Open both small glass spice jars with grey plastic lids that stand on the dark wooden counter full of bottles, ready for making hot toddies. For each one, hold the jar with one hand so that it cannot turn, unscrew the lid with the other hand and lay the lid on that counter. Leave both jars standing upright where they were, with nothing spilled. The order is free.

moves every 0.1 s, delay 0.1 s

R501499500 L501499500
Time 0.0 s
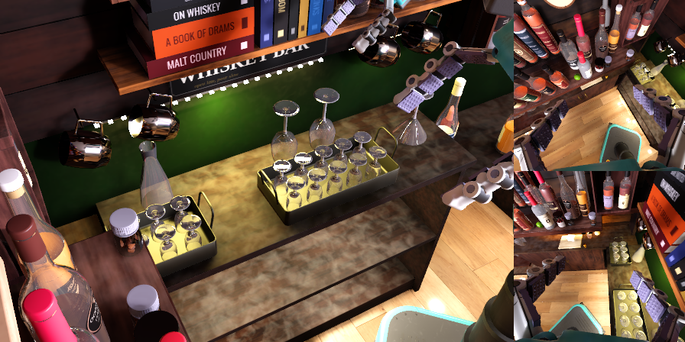C545 R538631466434563459468526591116e649525466 L541592346437578498482488598116e676536396

R497501494500499501500 L498501500496506499500
R489505484501497501495 L492505501491515498496
R479510471502495502500 L483509502483526496500
R471515460503493503492 L475513503477536495497
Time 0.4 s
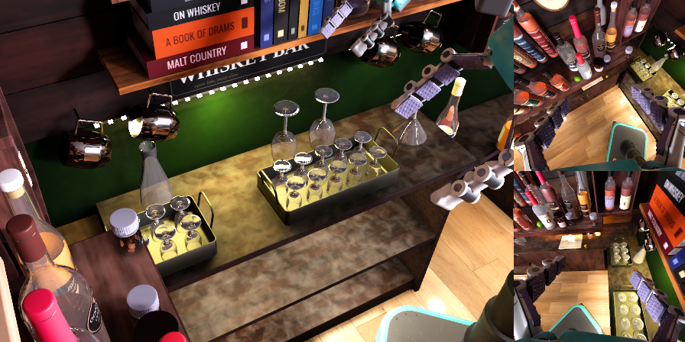C545 R536633463434562458466525591116e647525466 L539593346438579499492495599112e674535395

R466518453504493504500 L470516504473543494500
R464519450503493504496 L470517505472547494497
R464519449503493505500 L470517505473548494500
R465519450503493505495 L471517505473549495496
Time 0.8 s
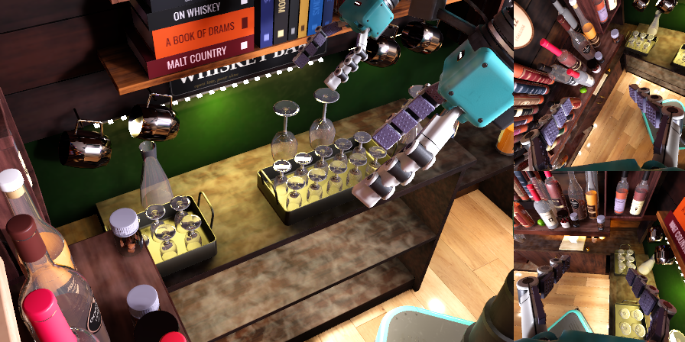C545 R524639448435561455458520589104e634529466 L529599348445583503540524588106e663529387

R465519450502494505500 L470517505474549495500
R464519450502494505494 L470517505474549496494
R464519450502495506500 L469517506475550496500
R464519450502495506493 L469517506476551497495
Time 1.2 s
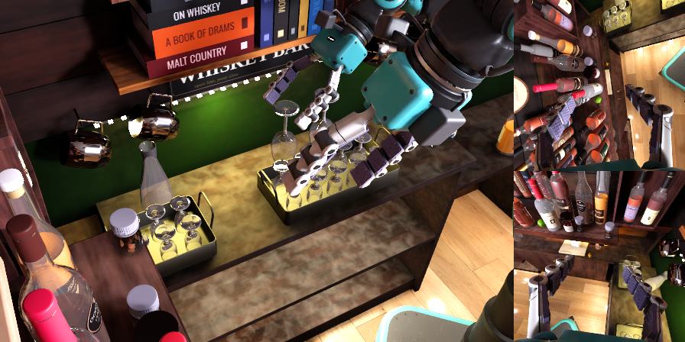C545 R511646430435559452451515586092e619535461 L518605349453588506581541541095e648524380

R464518450501496506500 L470516506477551496500
R464518451501497506493 L470517505478551497493
R464518451500497507500 L470517506479551497500
R464519451500497507497 L470517506480552497493
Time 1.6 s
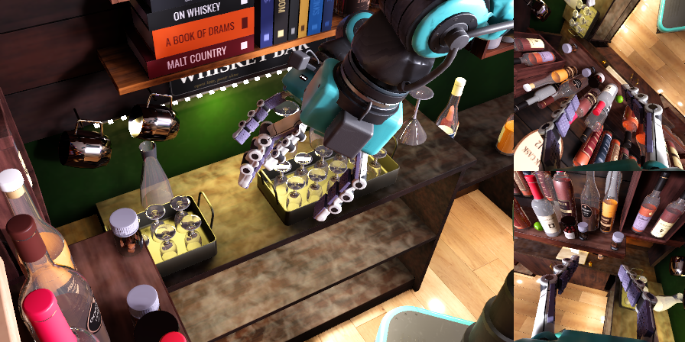C545 R498653413433555451446510584078e606544454 L507612351461592508589540477083e632524374

R464519451500497507500 L469517506481553497500
R463518451500498506500 L469517506481553497494
R463518451500498506500 L469517505482553497500
R463517451500499507500 L469517506483553497493
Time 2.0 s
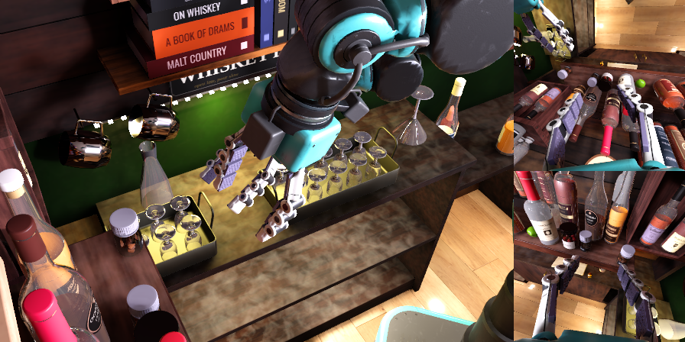C545 R485660396430550449443505582074e596556445 L496618353470595508557525422069e616526371

R463516452500499507500 L469517506485554497500
R462516452499499507500 L469517506486554497500
R464513457499499505500 L468518506487554497500
R467509464499499504500 L468518506487555497500
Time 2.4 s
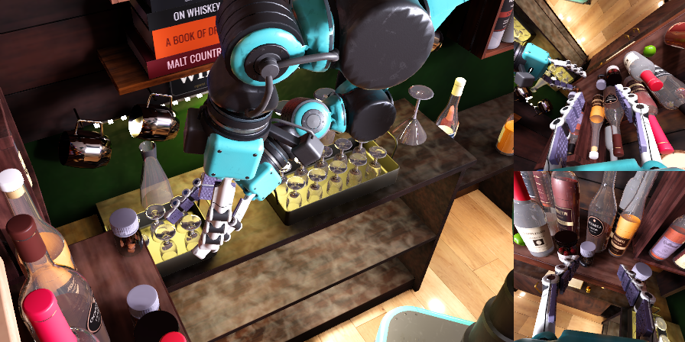C545 R472667379428545447442501581074e589570437 L485625354479597507499507400062e601531369

R477504476 L468518506488555497500
R487500489 L469518506489555496500
R496498497 L469519506491555496500
L469519506492555495500
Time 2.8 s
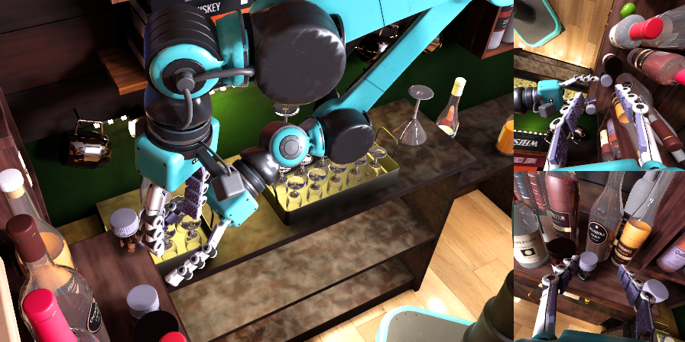C545 R464669371427543447441500581074e586579432 L473632356488599505439496421062e586540368

L468521506493555495500
L467524505494555495500
L471527505495549495500
L478530504497540496500
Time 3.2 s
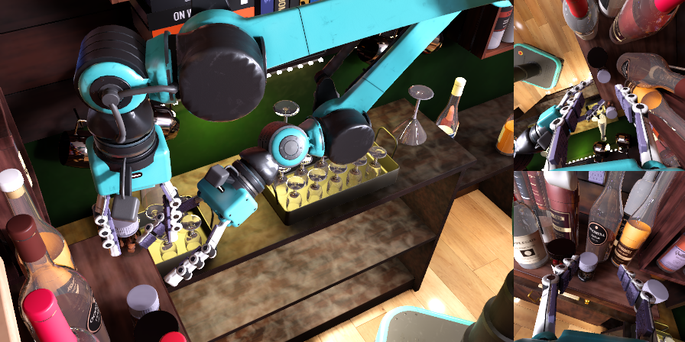C545 R464669371427543447441500581074e586580432 L461640358497600502404497474062e570553368

L487524503498526498500
L495514502
L500504501499505500500
L502499501
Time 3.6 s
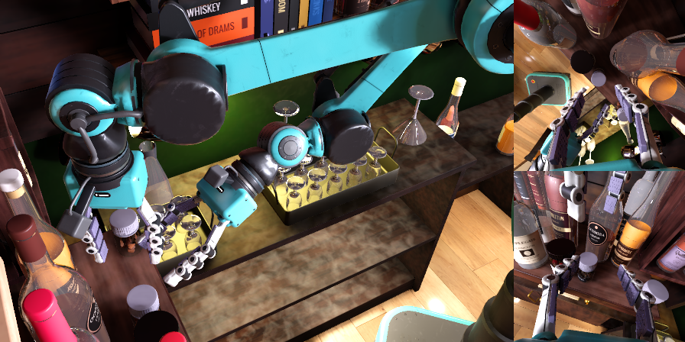C545 R464669371427543447441500581074e586580432 L456648358500600500400500503062e562564368

hold
hold
hold
hold
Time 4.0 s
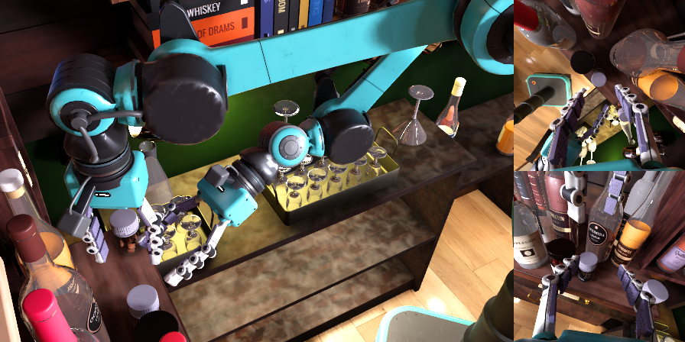C545 R464669371427543447441500581074e586580432 L456648359500600500400500504062e562565369

R502497501 L502496501
R503496501 L503495501
hold
hold
hold
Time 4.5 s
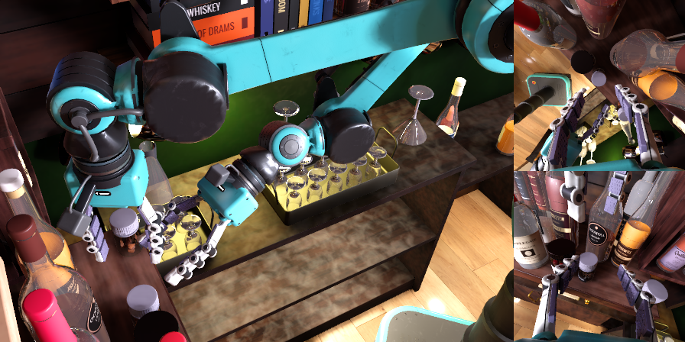C545 R464669371427543447441500581074e586579432 L457648359500600500400500504062e562564369

hold
R501501501 L502501501
R501507501e498514500 L502508501e497514499
R502517501e498523500 L502517501e496524499
R502526501e498531500 L501526501e496532499
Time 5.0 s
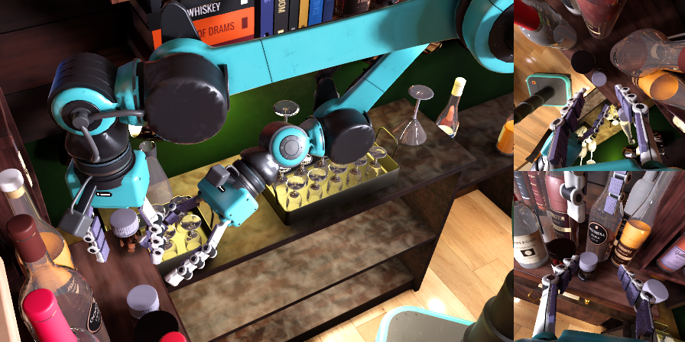C545 R464670371427543447441500581074e586580432 L457649359500600500400500504062e562565369

R501528501e498533499 L501528501e496533499
R501527501e498532500 L501527501e496532499
R501524501e498530500 L502524501e497530499
R502522501e498529500 L502522501e497530499
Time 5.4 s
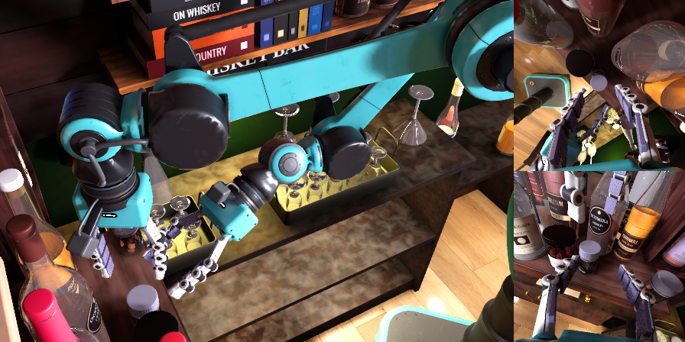C545 R464679371427543447441500581074e585589432 L457658359500600500400500504062e562574369

R502521501e499528500 L502521501e497530499
R501517500e500525500 L502517500e498530499
R501510500 Le498522499
hold
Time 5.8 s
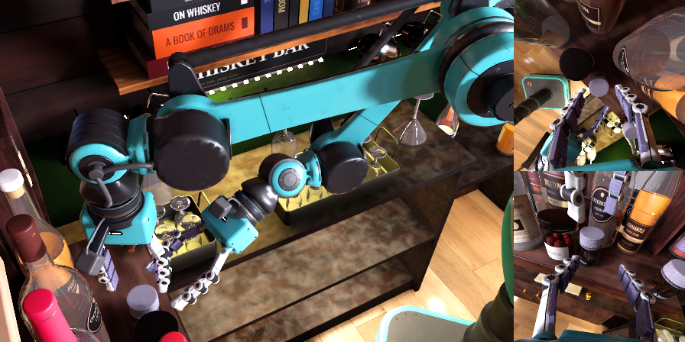C545 R464687371427543447441500581074e586598432 L457666359500600500400500504062e562582369

hold
hold
L501499501
hold
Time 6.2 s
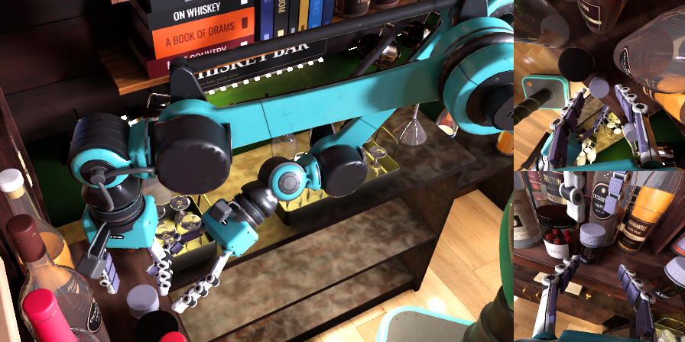C545 R464688371427543447441500581074e586599432 L457667358500600500400500504062e562584369

L501499501
L502502501500500500497
L503508501
L502514501
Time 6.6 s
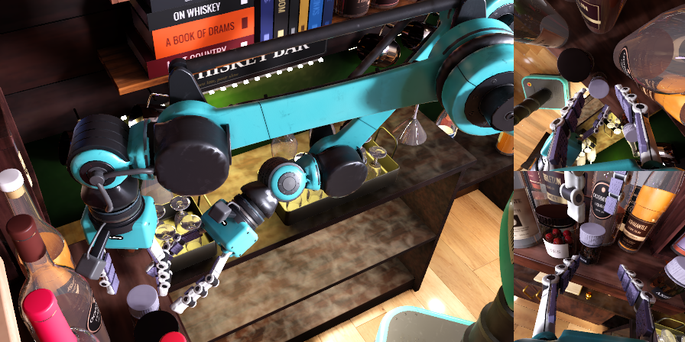C545 R464689371427543447441500581074e586599432 L457668359500600500400500504062e562584369

L502519501
L501519501
L502516501
L502510501
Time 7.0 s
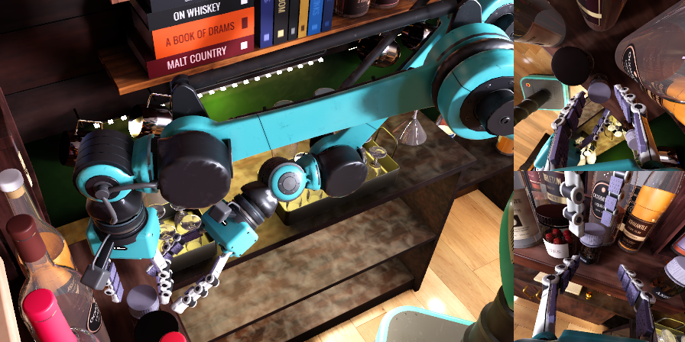C545 R464689371427543447441500581074e586599432 L457674359500600500400500504059e561586368

hold
hold
hold
L501498501500500501474
hold
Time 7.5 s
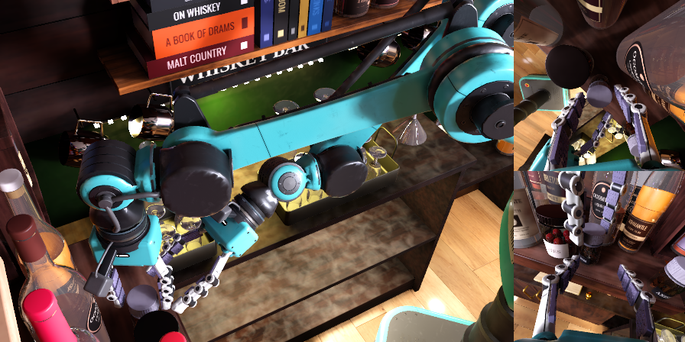C545 R464689371427543447441500581074e586599432 L457677359500600500400500504059e560587368

hold
hold
hold
hold
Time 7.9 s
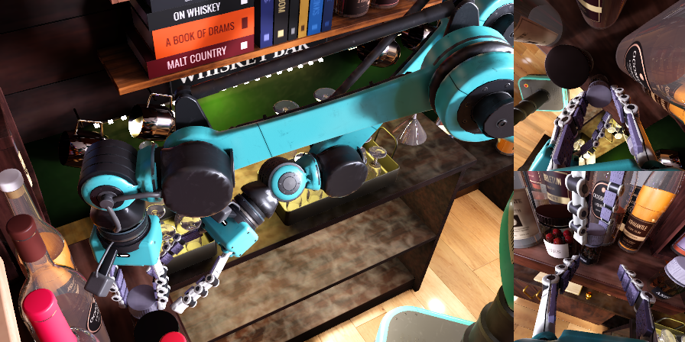C545 R464689371427543447441500581074e586599432 L457677359500600500400500504044e561586368

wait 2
R502498500500500501500 L502494501500501500500
R503498500 L503491503500503500500
L506490508500509500500
L509492514500515500500
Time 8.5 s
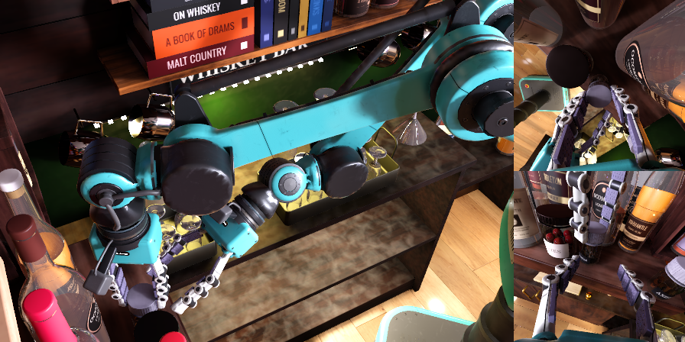C545 R464689371427542447441500581074e586599432 L457676359500600500400500506044e561586369

L511494518500519500500
R502498501 L512496520500520500500
L512497521500521500500
L512497520500520500500
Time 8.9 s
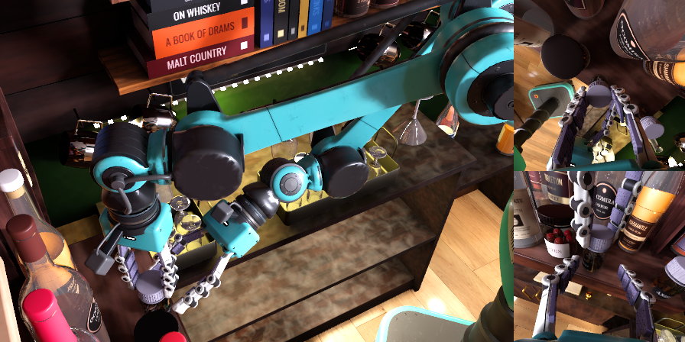C545 R464689371427542447441500581074e586599432 L460675365500600500404500527044e563582371

L510497517500518500500
L508497513500514500500
L506497508
hold
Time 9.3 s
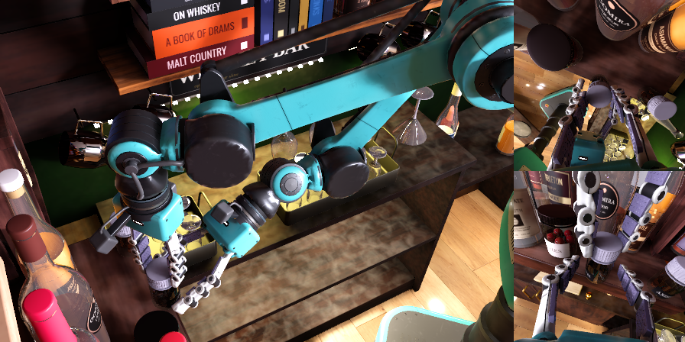C545 R465689371427542447441500581074e586599432 L463674370500600500411500546044e565579373

hold
hold
R502498501500500500460
R502498501500500500460
R501498501500500500460 L501498501500501500500
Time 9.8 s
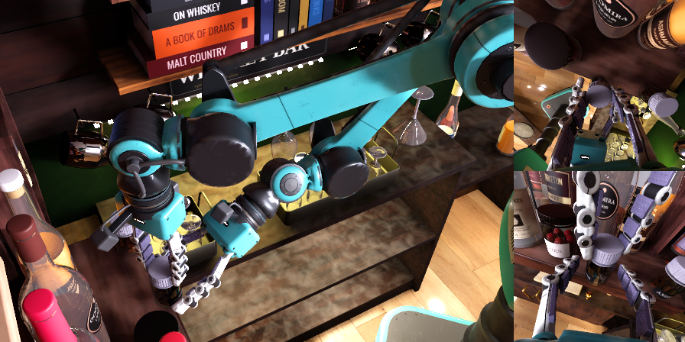C545 R465689371427542447441500581073e586599432 L464675371500600500412500547044e566579373

hold
hold
hold
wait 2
L502497500500477500500
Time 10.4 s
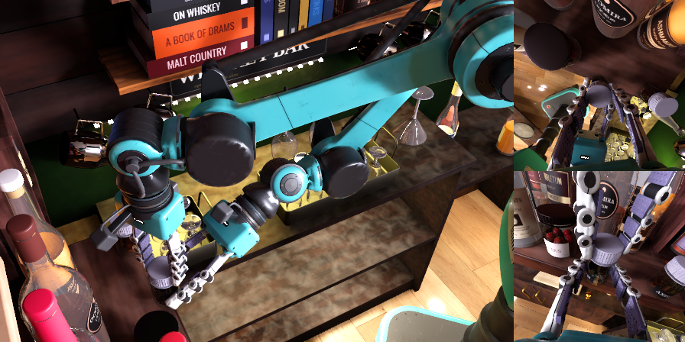C545 R464689371427542447441500581045e586599432 L463675371500600500412500547044e566579374

L502497500500454500500
L502497501501436500500
L502497501501430500500
L502497501501428500500
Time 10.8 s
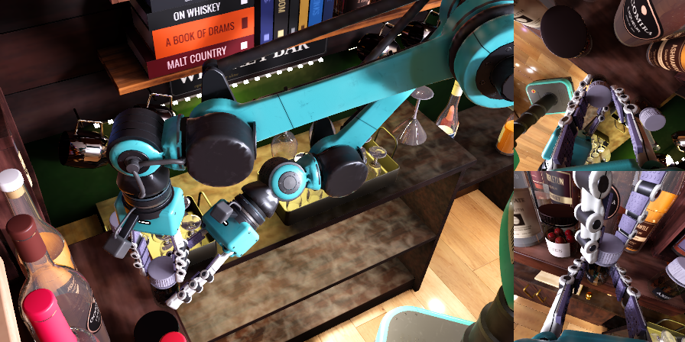C545 R465689371427542446440500580045e586599432 L463674370500600500400500509044e566579373

L502497501501428500500
L502497501500429499500
L502497501500429499500
L502498501501429500500
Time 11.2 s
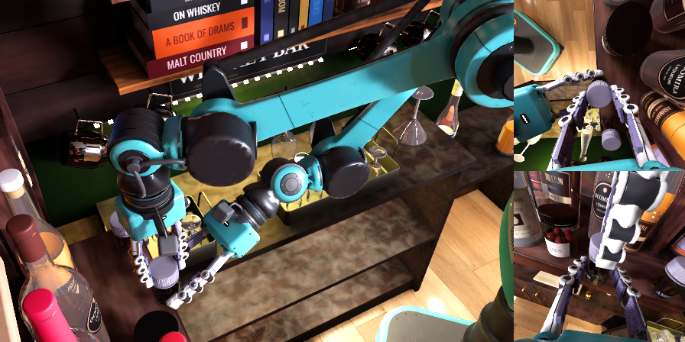C545 R465689371427542447441499581045e586599432 L463674370499600500426500432044e566579373

L502497501501429500500
L502497501501429500500
L502497501501429500500
R501498500 L502497501501429500500
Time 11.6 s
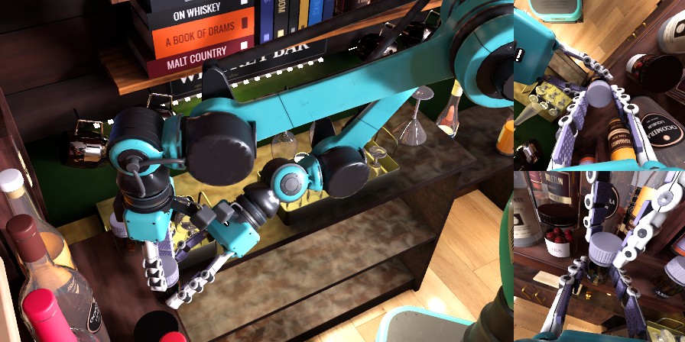C545 R465689371427542447441499581045e586599432 L463674370500600500500500400044e566579373

L502498501501429500500
L502497501501429500500
L502497501501429500500
L502497502501429500500
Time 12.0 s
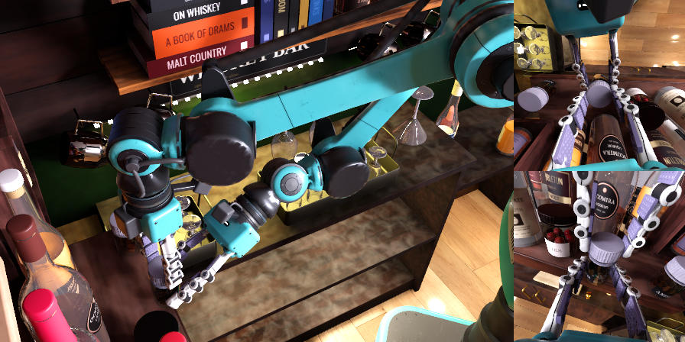C545 R465689371427542447441499581045e586599432 L463674370500600500574500433044e566579373

L502498502501428500500
L501498502501428500500
L501497502500429500500
L501497501500429500500
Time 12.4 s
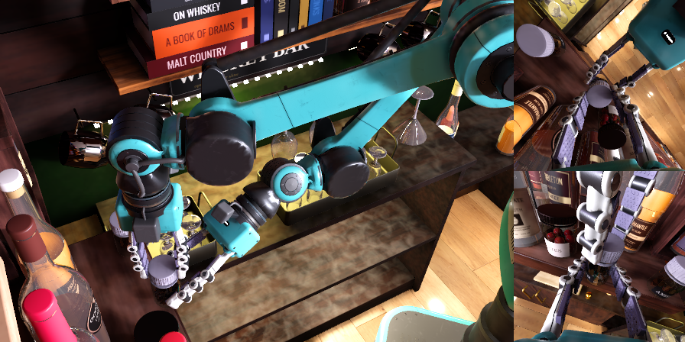C545 R465689371427542447441500581045e586599432 L464674370500600500599500511044e566579373

L502497501500429500500
L502497501501429500500
L502497501500433501500
L501493501500452500500
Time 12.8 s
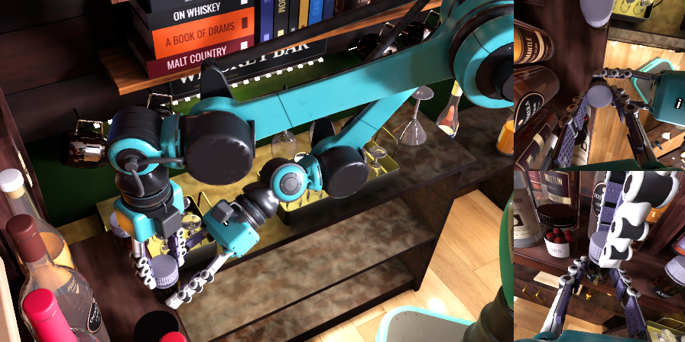C545 R465689371427542447441500581045e586599432 L464674370500600500559500581044e566579373

L501490501500474500500
L501490501
hold
L502496501
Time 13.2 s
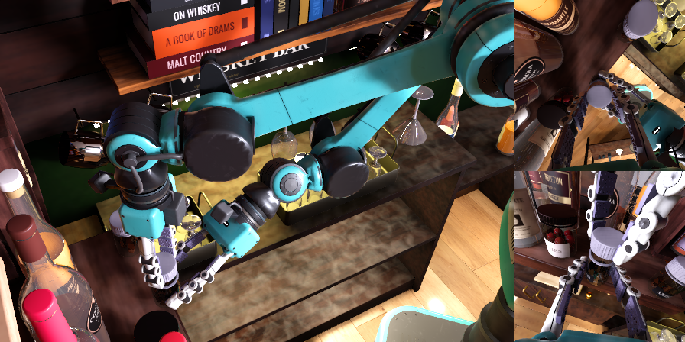C545 R465689371427542447441500581045e586599432 L463672370500600500521500598044e566578373

hold
hold
hold
L501493501
R501498500 L501487501500501501500
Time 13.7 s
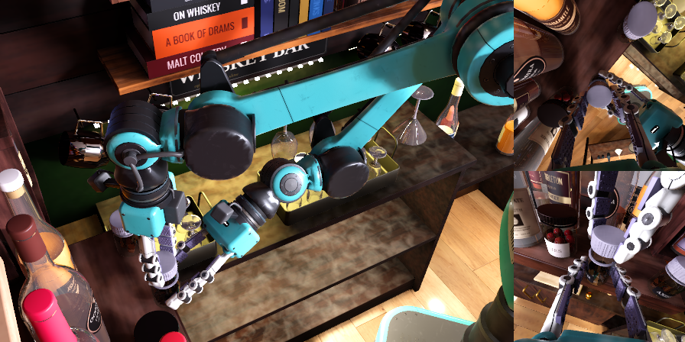C545 R465689371427542447441500581045e586599432 L464671370500600500521500598044e566578373

R498498496500497500500 L498481502500508501500
R494499491500493500500 L494479504500517501500
R488499486500488500500 L487482506499531502500
R485500482500485501500 L481487509499542503500
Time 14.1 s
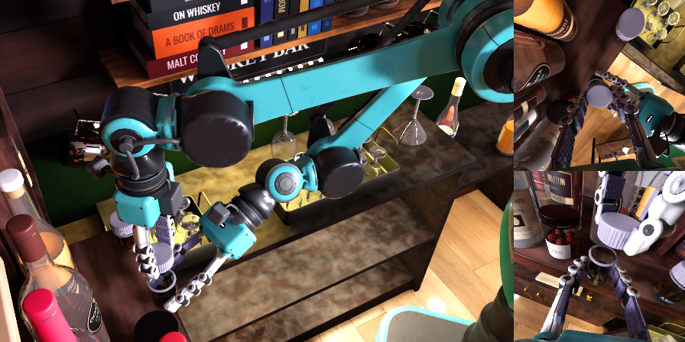C545 R463689369429543443437500578045e585600432 L462666371499600500532500595044e567577374

R484501482499485501500 L478494510499549503500
R487502484499487501500 L477499511498552503500
R492503490 L478504511498553504500
R498503495 L478507511497553504500
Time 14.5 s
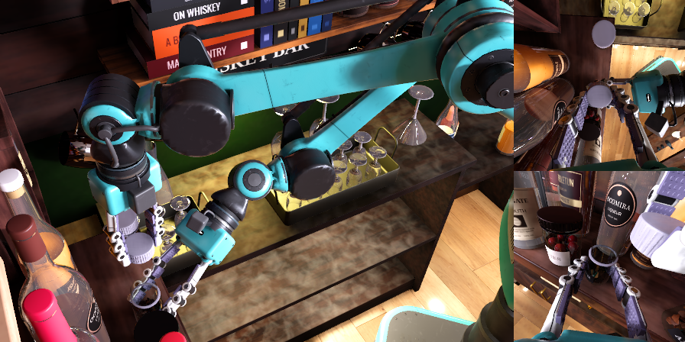C545 R458690363440542433425500567045e582610434 L454665374497600500578503562044e563582375

L479509510497553504500
R502499500500499500511 L479511510496553503500
L479515511496553503500
L478518512496553503500
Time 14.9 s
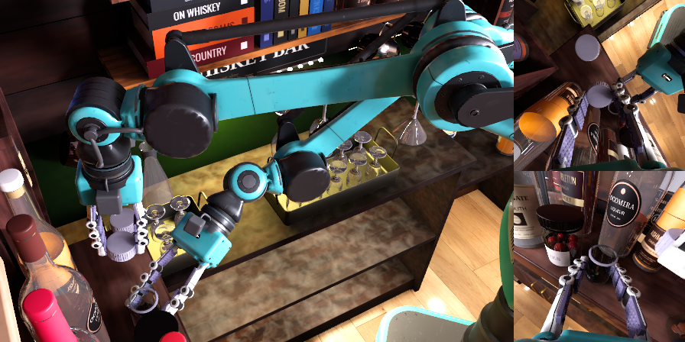C545 R457691362441542431424500565045e581613434 L446668378493600500600507505044e559589376

L479522513495553504500
R502498502 L481526513495552504500
R507497507 L485535512496544503500
R513496514500500500503 L489541509497534502500
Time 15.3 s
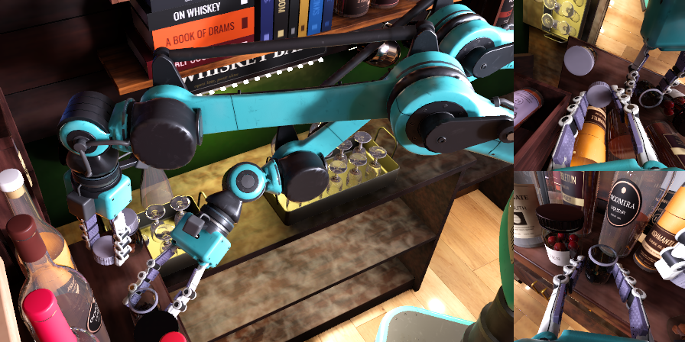C545 R457691362441542431424500565056e581613434 L439677382489599500584509446044e554600378

R520494522 L493539506498521501500
R524493528500500500506 L498530504499511501500
R524493528 L501519502
R522494524 L502511501
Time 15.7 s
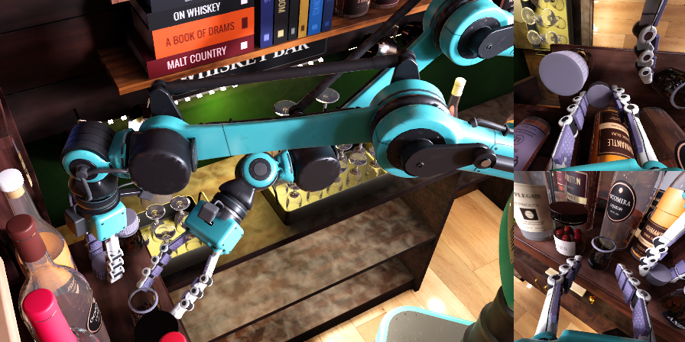C545 R463690369441542431424500565066e582606436 L436690384488599501568509427044e550611379

R515496515
R507497508
hold
hold
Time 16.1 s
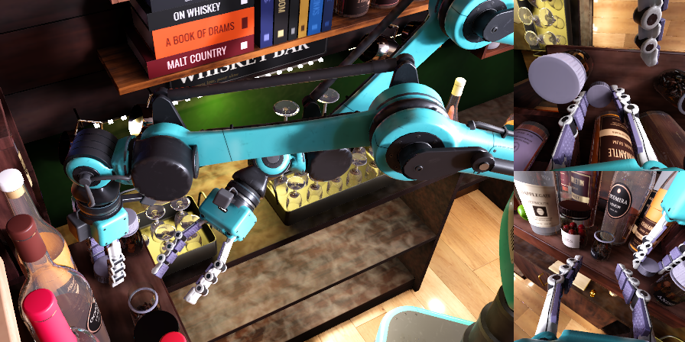C545 R468689374441542431424500565066e583601439 L436692384488599501567509427044e550612379

hold
L502498501500500500512
hold
hold
hold
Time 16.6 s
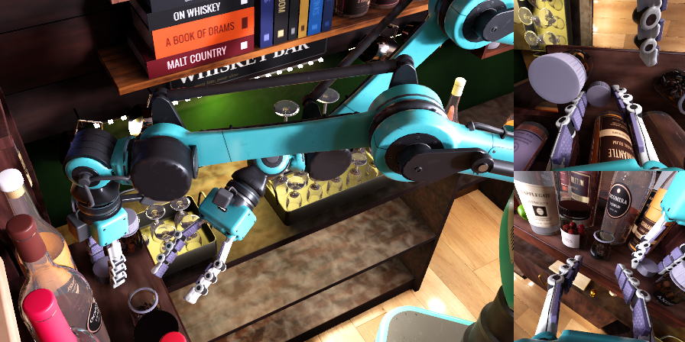C545 R468689374441542431424500565066e583601439 L436692384488599501568509427056e550613379

R502498503500501500500 L502497501
R501498514501505500500 L502490501499501501500
R500498528501511499500 L502481501499503501500
R499497545501518498500 L502464502499509501500
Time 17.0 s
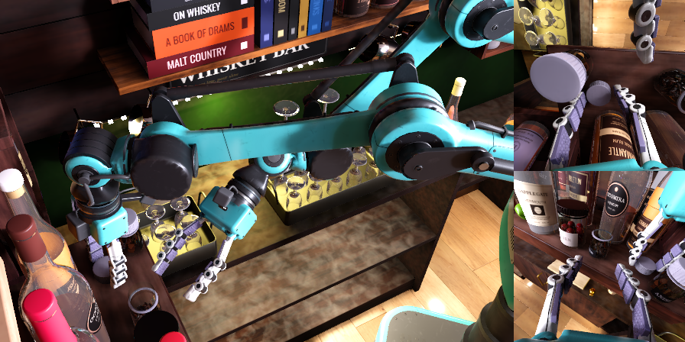C545 R467690377439543433426500567066e583600439 L436691384488599501567509426056e550612379

R499497557501523498503 L502450503499518500500
R497497563501525500500 L502446505498532501500
R493497563500525502500 L503451506497544501500
R485497548499520502500 L504462508496552501500
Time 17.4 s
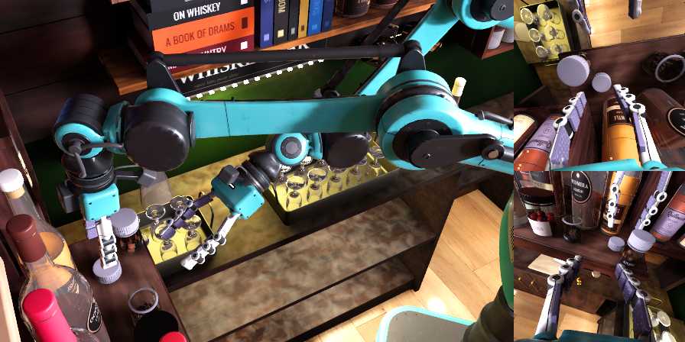C545 R466689395425544451445500584068e585594442 L436676385488599502547508412056e551608379

R479497530499514502500 L505471510496555501503
R482498514 L507478511495556501500
R490498506500504501500 L509483512495556501500
L511485512495556501500
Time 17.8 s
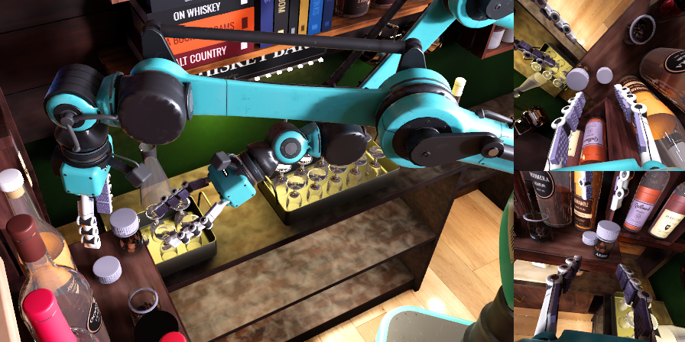C545 R460689405418542463459500591069e585594444 L437667388489599505485503401059e551607379

L512487513495556501500
L512489512494556500500
L512491512494556500500
L512492512495556499503
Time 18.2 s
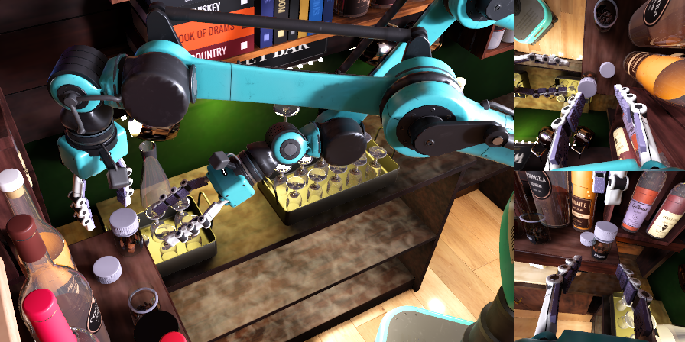C545 R460689405417542464460500592069e585595444 L440663392492600505427497431059e552604381

L513492512495556499500
L513493513496556499500
L514494513496556499500
L513497512496556498500
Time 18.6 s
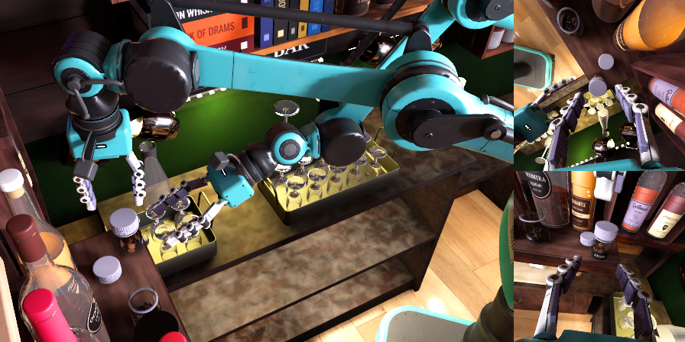C545 R460689405417542464460500592069e585595444 L443661396496600503401496491062e553603383

L513500511496555498500
L511508510497547498500
L509514508498536499500
L507512505499522499500
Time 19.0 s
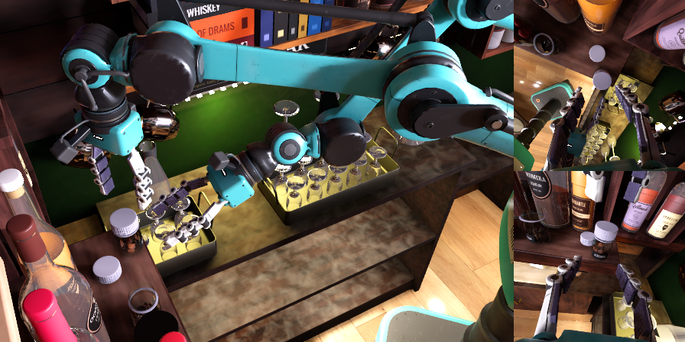C545 R460689405417542464460500592069e585595444 L446663399499600501413499549062e554601385

hold
hold
hold
hold
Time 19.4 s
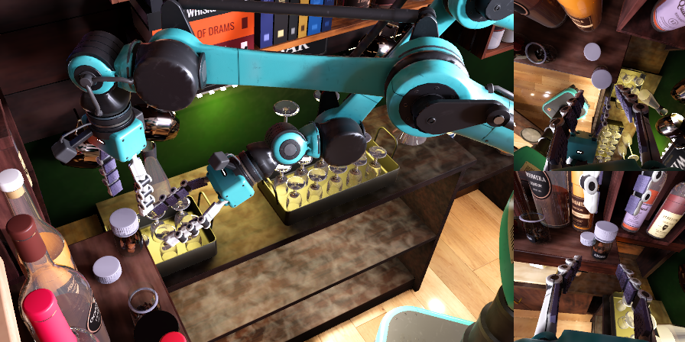C545 R460689405417542464460500592069e585595444 L447665400500600500421500561062e554600386

R493499497500500500497
R485500493500500500494
R476502489
R472502488499500500496
R473502488
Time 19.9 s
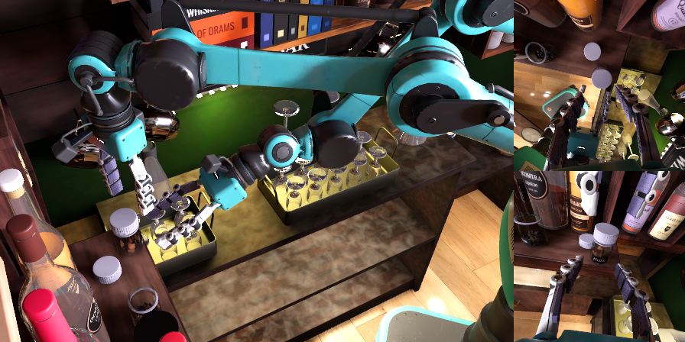C545 R455690403417542464460500592063e584598443 L447665400500600500420500561062e554600386

R476501489
R482500491
R487499494
R493499497
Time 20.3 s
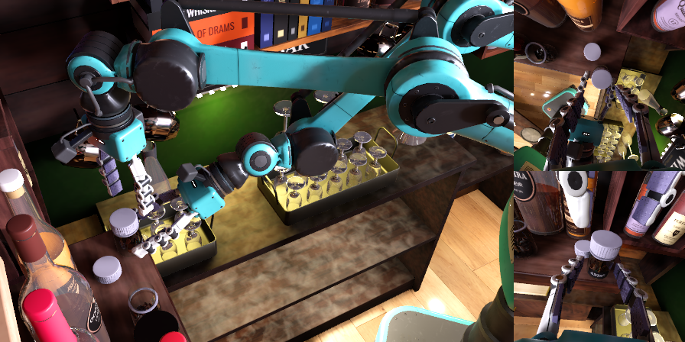C545 R446691399417542463460501592060e581605441 L447665400500600500420500561062e554600386

hold
hold
R501498501500500500473
hold
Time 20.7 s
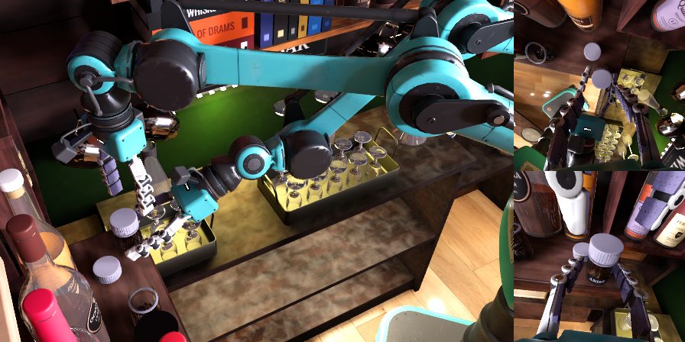C545 R444691398417542463460500592060e580607441 L447665400500600500420500561062e554600386

hold
hold
hold
hold
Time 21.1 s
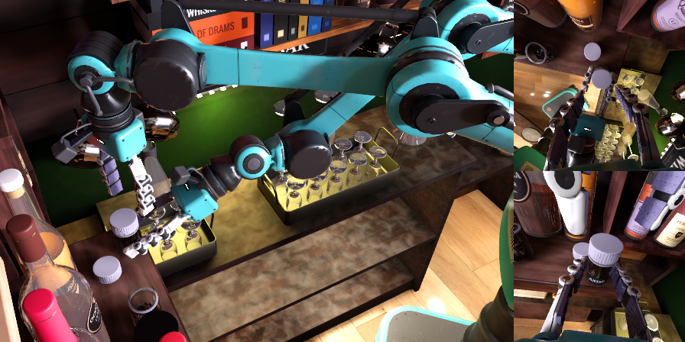C545 R444691399417542463460500592046e580607441 L447665400500600500420500561062e554600386

R502497501
R505495502
R509494504 L502499501500500500497
R513494505 L503505501
R515496506 L504512501
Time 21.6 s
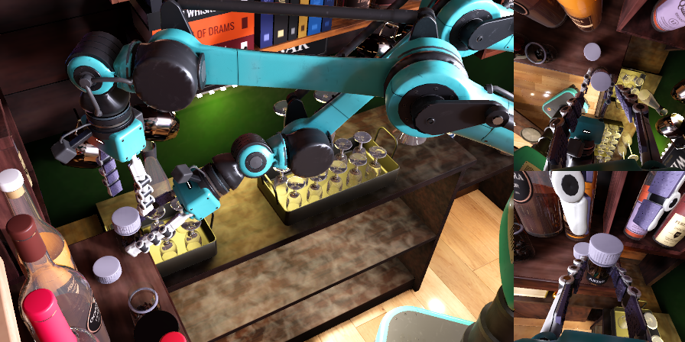C545 R446690399417542463460500592046e581606441 L447666400500600500420500561059e554600386

R511496505 L503519500
L503522500
L502520500
L502515501
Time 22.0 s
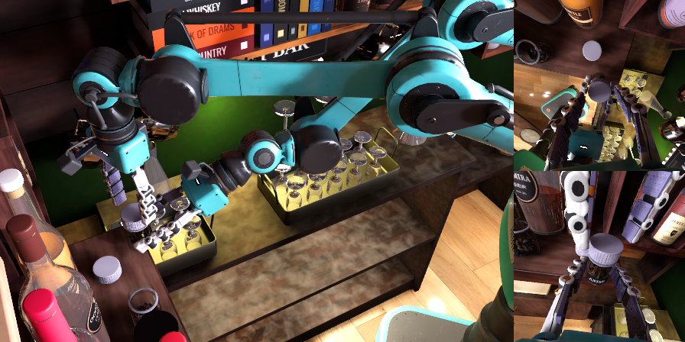C545 R449690400417542463460500592046e582603442 L448672400500600500420500561059e554600386

R502498501 L502507501
L502502501
hold
L502498500500500501474
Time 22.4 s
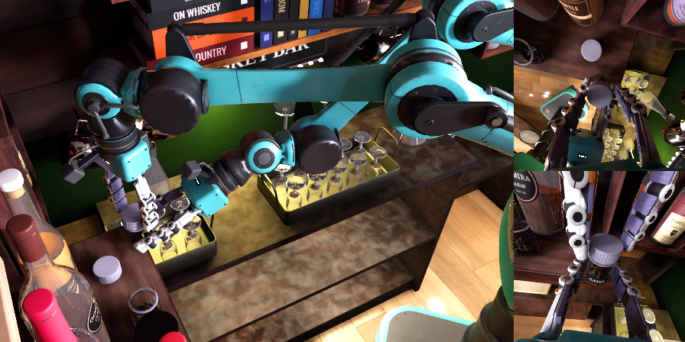C545 R449690401417542463460500592046e582603442 L448676400500600500420500561059e554601386

hold
hold
L502498501500500500500
hold
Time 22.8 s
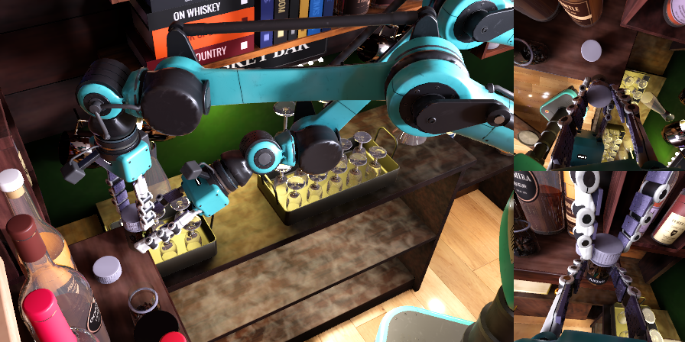C545 R449690400417542463460500592046e582603442 L448676400499600500420499561045e554600386

hold
hold
hold
L502498500500477500500
L502498500500454500500
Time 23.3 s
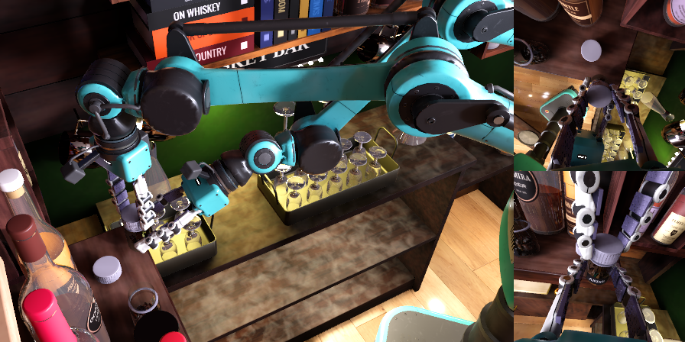C545 R449690401417542463460500591046e582603442 L448676400500600500420500560045e554600386

L502498501500435500500
L502498501500429500500
L502497501500428500500
L502497500501429499500
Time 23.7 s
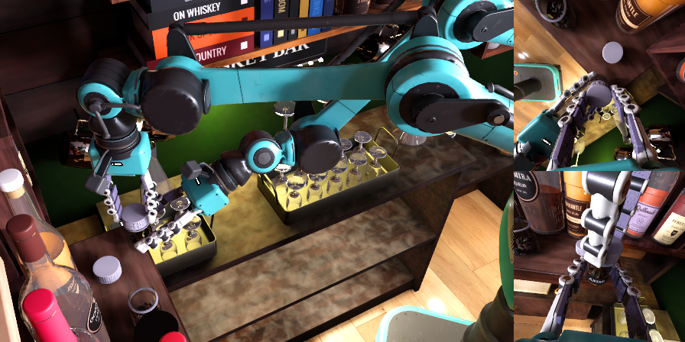C545 R449690401417542463459500591046e582603442 L447676400499600500400499493045e554600386

L502498500501429499500
L502498501501429500500
L502498501500429500500
L503497501500429500500
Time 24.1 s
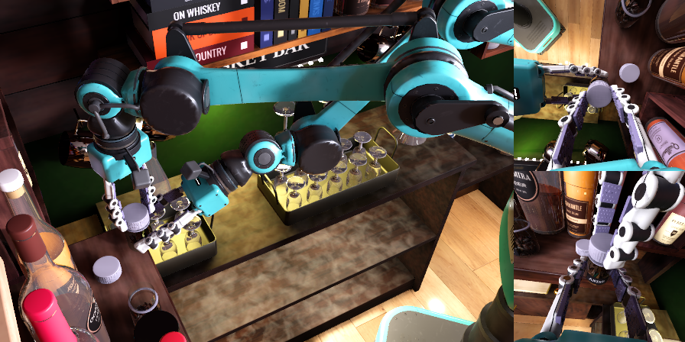C545 R449690401417542463460500591046e582602442 L447675400500600500438500421045e554600386

L502498501501429500500
L502498501501429500500
L502498500501429500500
L502498500501429500500
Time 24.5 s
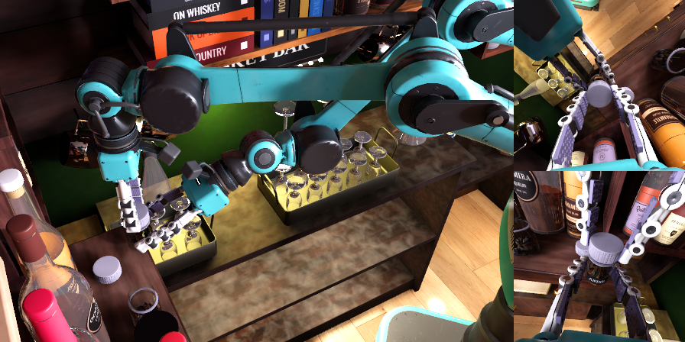C545 R449690401417542463460500591046e582603442 L447675400500600500516500401045e554600386

L502498501501429500500
L502498501500429500500
L502498501500429500500
L502498501500429500500
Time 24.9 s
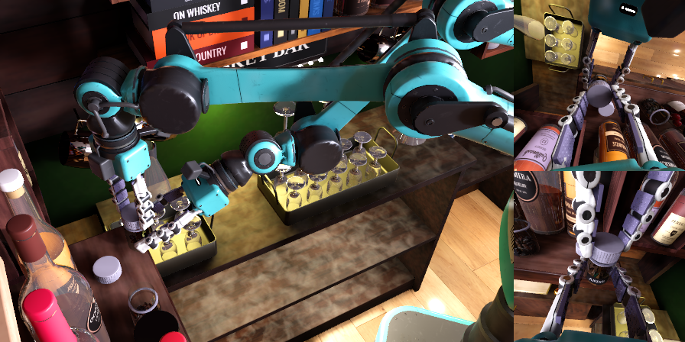C545 R449690401417542463460500591046e582603442 L447675400500600500584500446045e554601386

L502498501501429500500
L502498501500429501500
L502497500500428501500
L502497501500428500500
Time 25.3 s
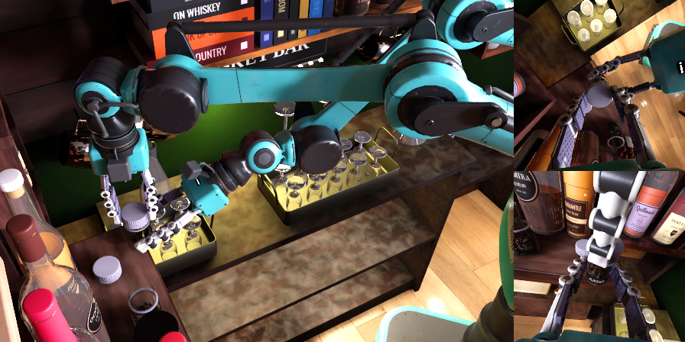C545 R449690401417542463460500591046e582603442 L447675400500600500597500525045e554601386

L502498501500429500500
L502497501500433500500
L502494501500452500500
L502490500500474501500
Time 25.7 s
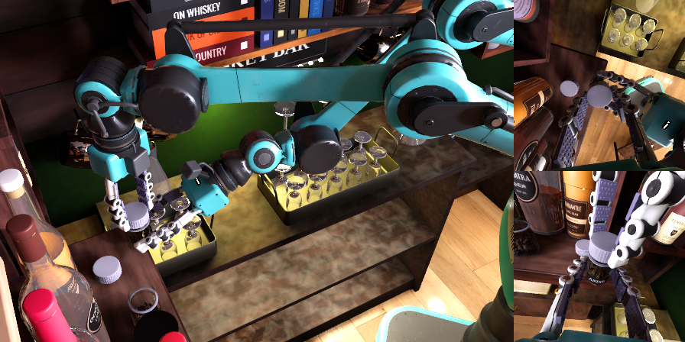C545 R449690401417542463460501592046e582603442 L447675400500600500548500587045e554601386

L502490500
hold
hold
L502498501
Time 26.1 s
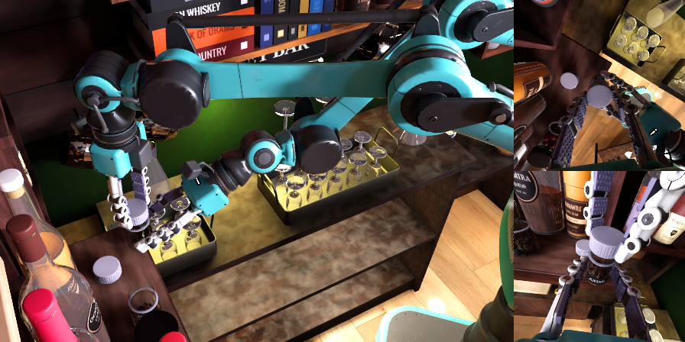C545 R449690401417542463460500592046e582603442 L448673400500600500535500593045e555599386

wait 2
L502492501
R501497500 L502486500500501500500
R497497498 L504479494500505500500
R493497496 L506477486500512500500
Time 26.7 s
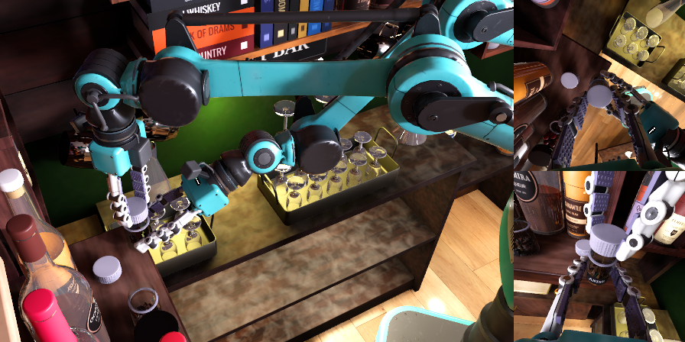C545 R449690401417542463460500592046e582603442 L448671400500600500536500593045e555599386

R489499495 L510486470500525500500
R489501495 L512500456500537500500
R493502497 L513521452500543500500
R497502499 L511538457500541500500
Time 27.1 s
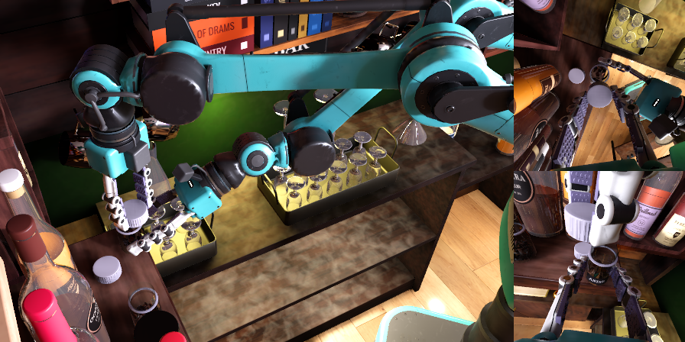C545 R445690399417542463460500591046e581606441 L450667391499600500558500582045e557593382

L509550470499532500500
R501499501500500501510 L506553483499521500500
L504545492499511500500
R501499501 L502534497
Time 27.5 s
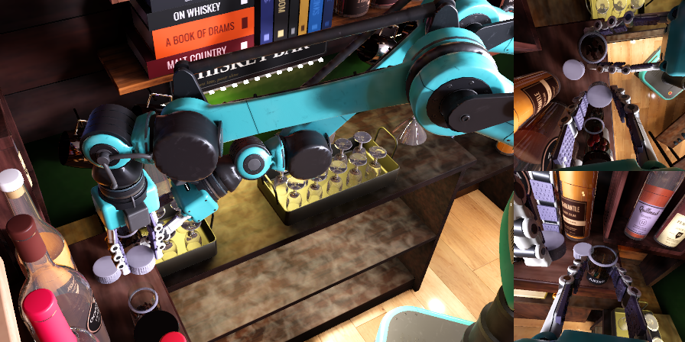C545 R444691398417542463460500592046e580607441 L452682379499600501585500553045e557593377

R501498501500500500500 L502521499
R503498501 L502512500500501500500
R510496504
R518496508 L501501501
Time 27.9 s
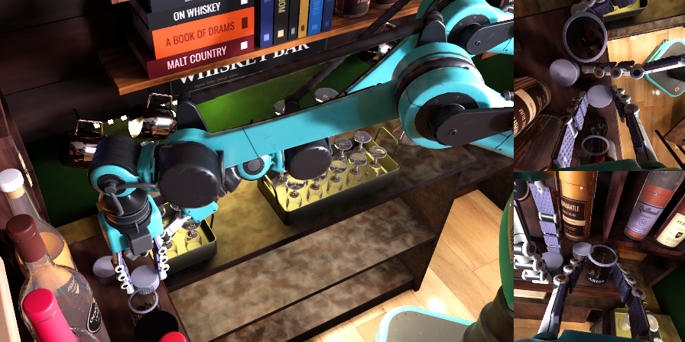C545 R444691398417542463460500592056e580607441 L453692378500600500587500549045e555597377

R528494513
R537494517500500500507
R545493520
R549492522500500500510
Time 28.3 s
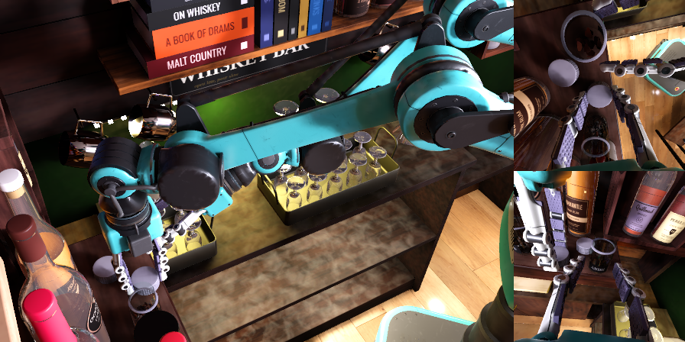C545 R452690402417542463460500592056e582601442 L453693378500600500587500549045e555597377

R545492520
R536494516
R522496510
hold
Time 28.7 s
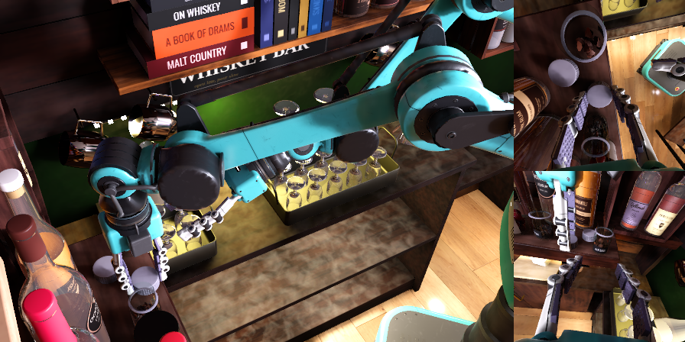C545 R467688408417541464460500592066e586591445 L453693378500600500587500548045e555598377

hold
hold
L501500501500500500512
hold
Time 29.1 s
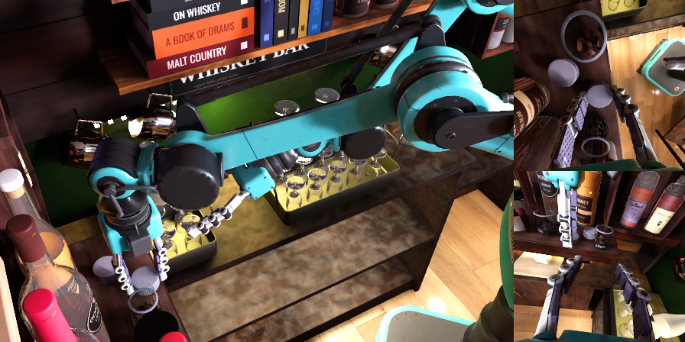C545 R469688410417542463460500592066e587589445 L453693378500600500587500548045e555598377

hold
hold
hold
hold
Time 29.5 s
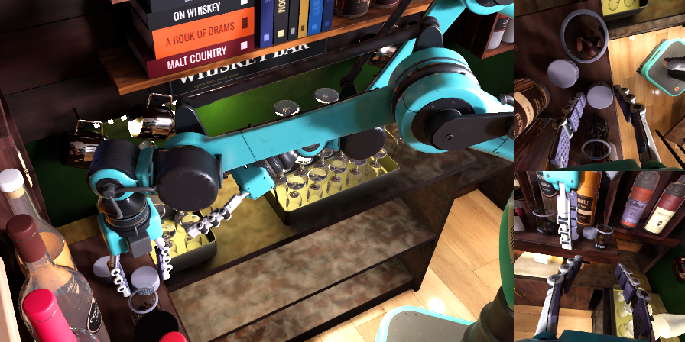C545 R469688410417542464460500592066e587589445 L452693378500600500587500548057e554598377

L502496501
L502491501
L502482501500500501500
L504468500500500503500
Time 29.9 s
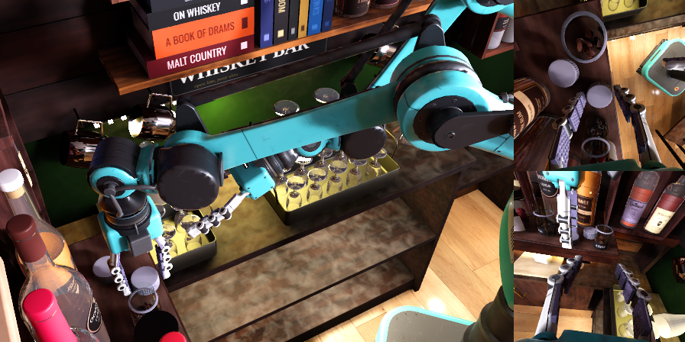C545 R469688409417542463460500592066e587589445 L453692378500600500587500548057e555598377

L507455500500500505500
L515448500500499512500
L523446500500499520510
L533451500500500528500
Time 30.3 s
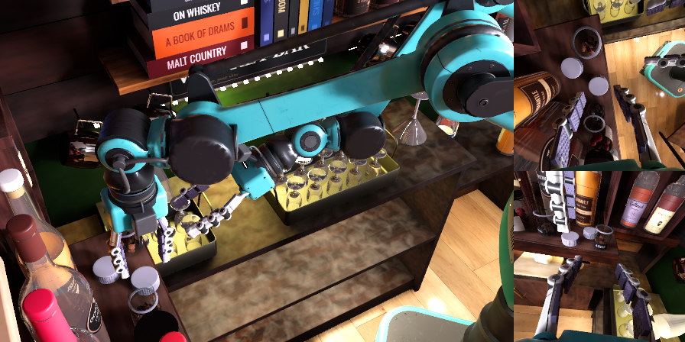C545 R469688409417542463460500592066e587589445 L455678378491600501587507549057e561586377

L540456500500500533513
L541463501500500533500
L536470501500500529500
L524481501500500519500
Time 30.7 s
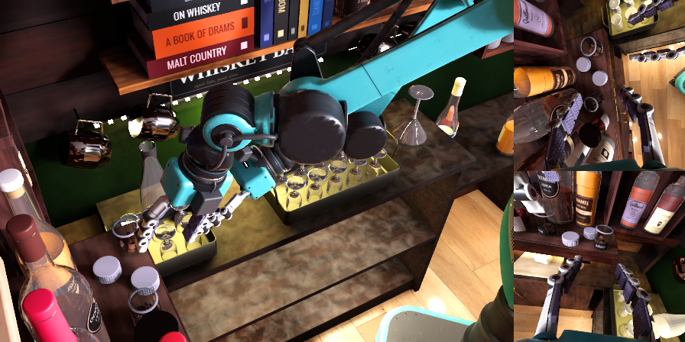C545 R470688409417542463460500592066e587589445 L467664378456590501578538549070e585560376

L513490500
hold
hold
L501498501
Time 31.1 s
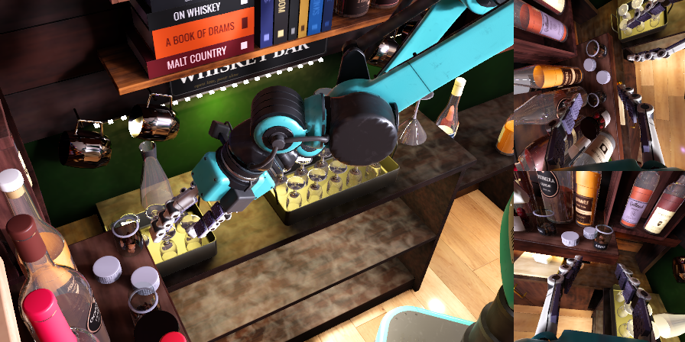C545 R469688409417542463460500592066e587590445 L471661378445584501573547549070e595554376

hold
hold
hold
L501499501
hold
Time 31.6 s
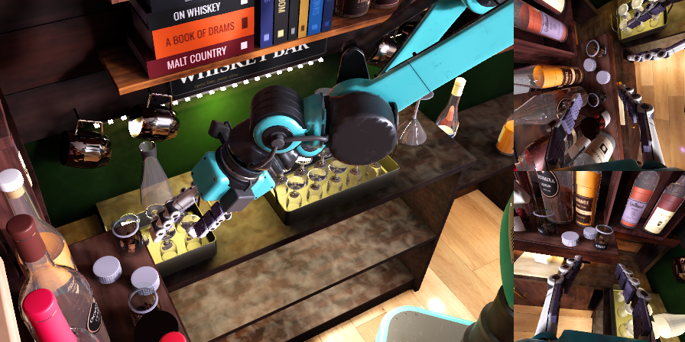C545 R469688409417542463460500592066e587589445 L471661378446584501573547549070e595554376

hold
L501498501
hold
hold
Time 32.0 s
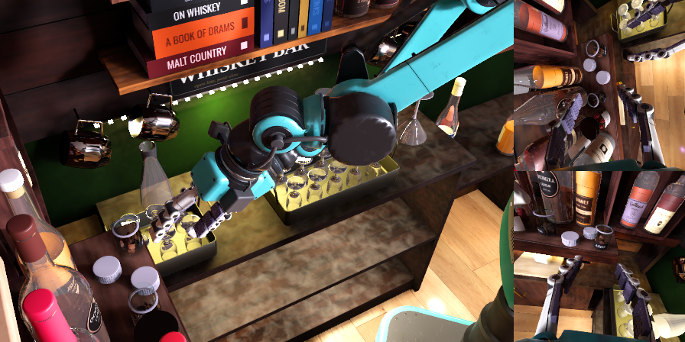C545 R469688409417542463460500592066e587589445 L471661378446584501573547549070e595554376

hold
hold
hold
hold
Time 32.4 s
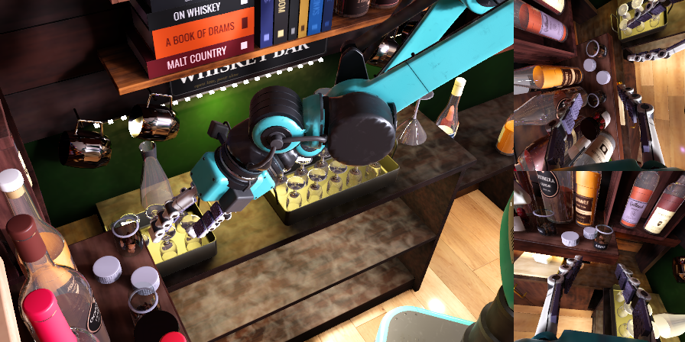C545 R469688409417542463460500592066e587589445 L471661378446584501573547549070e594554376

done
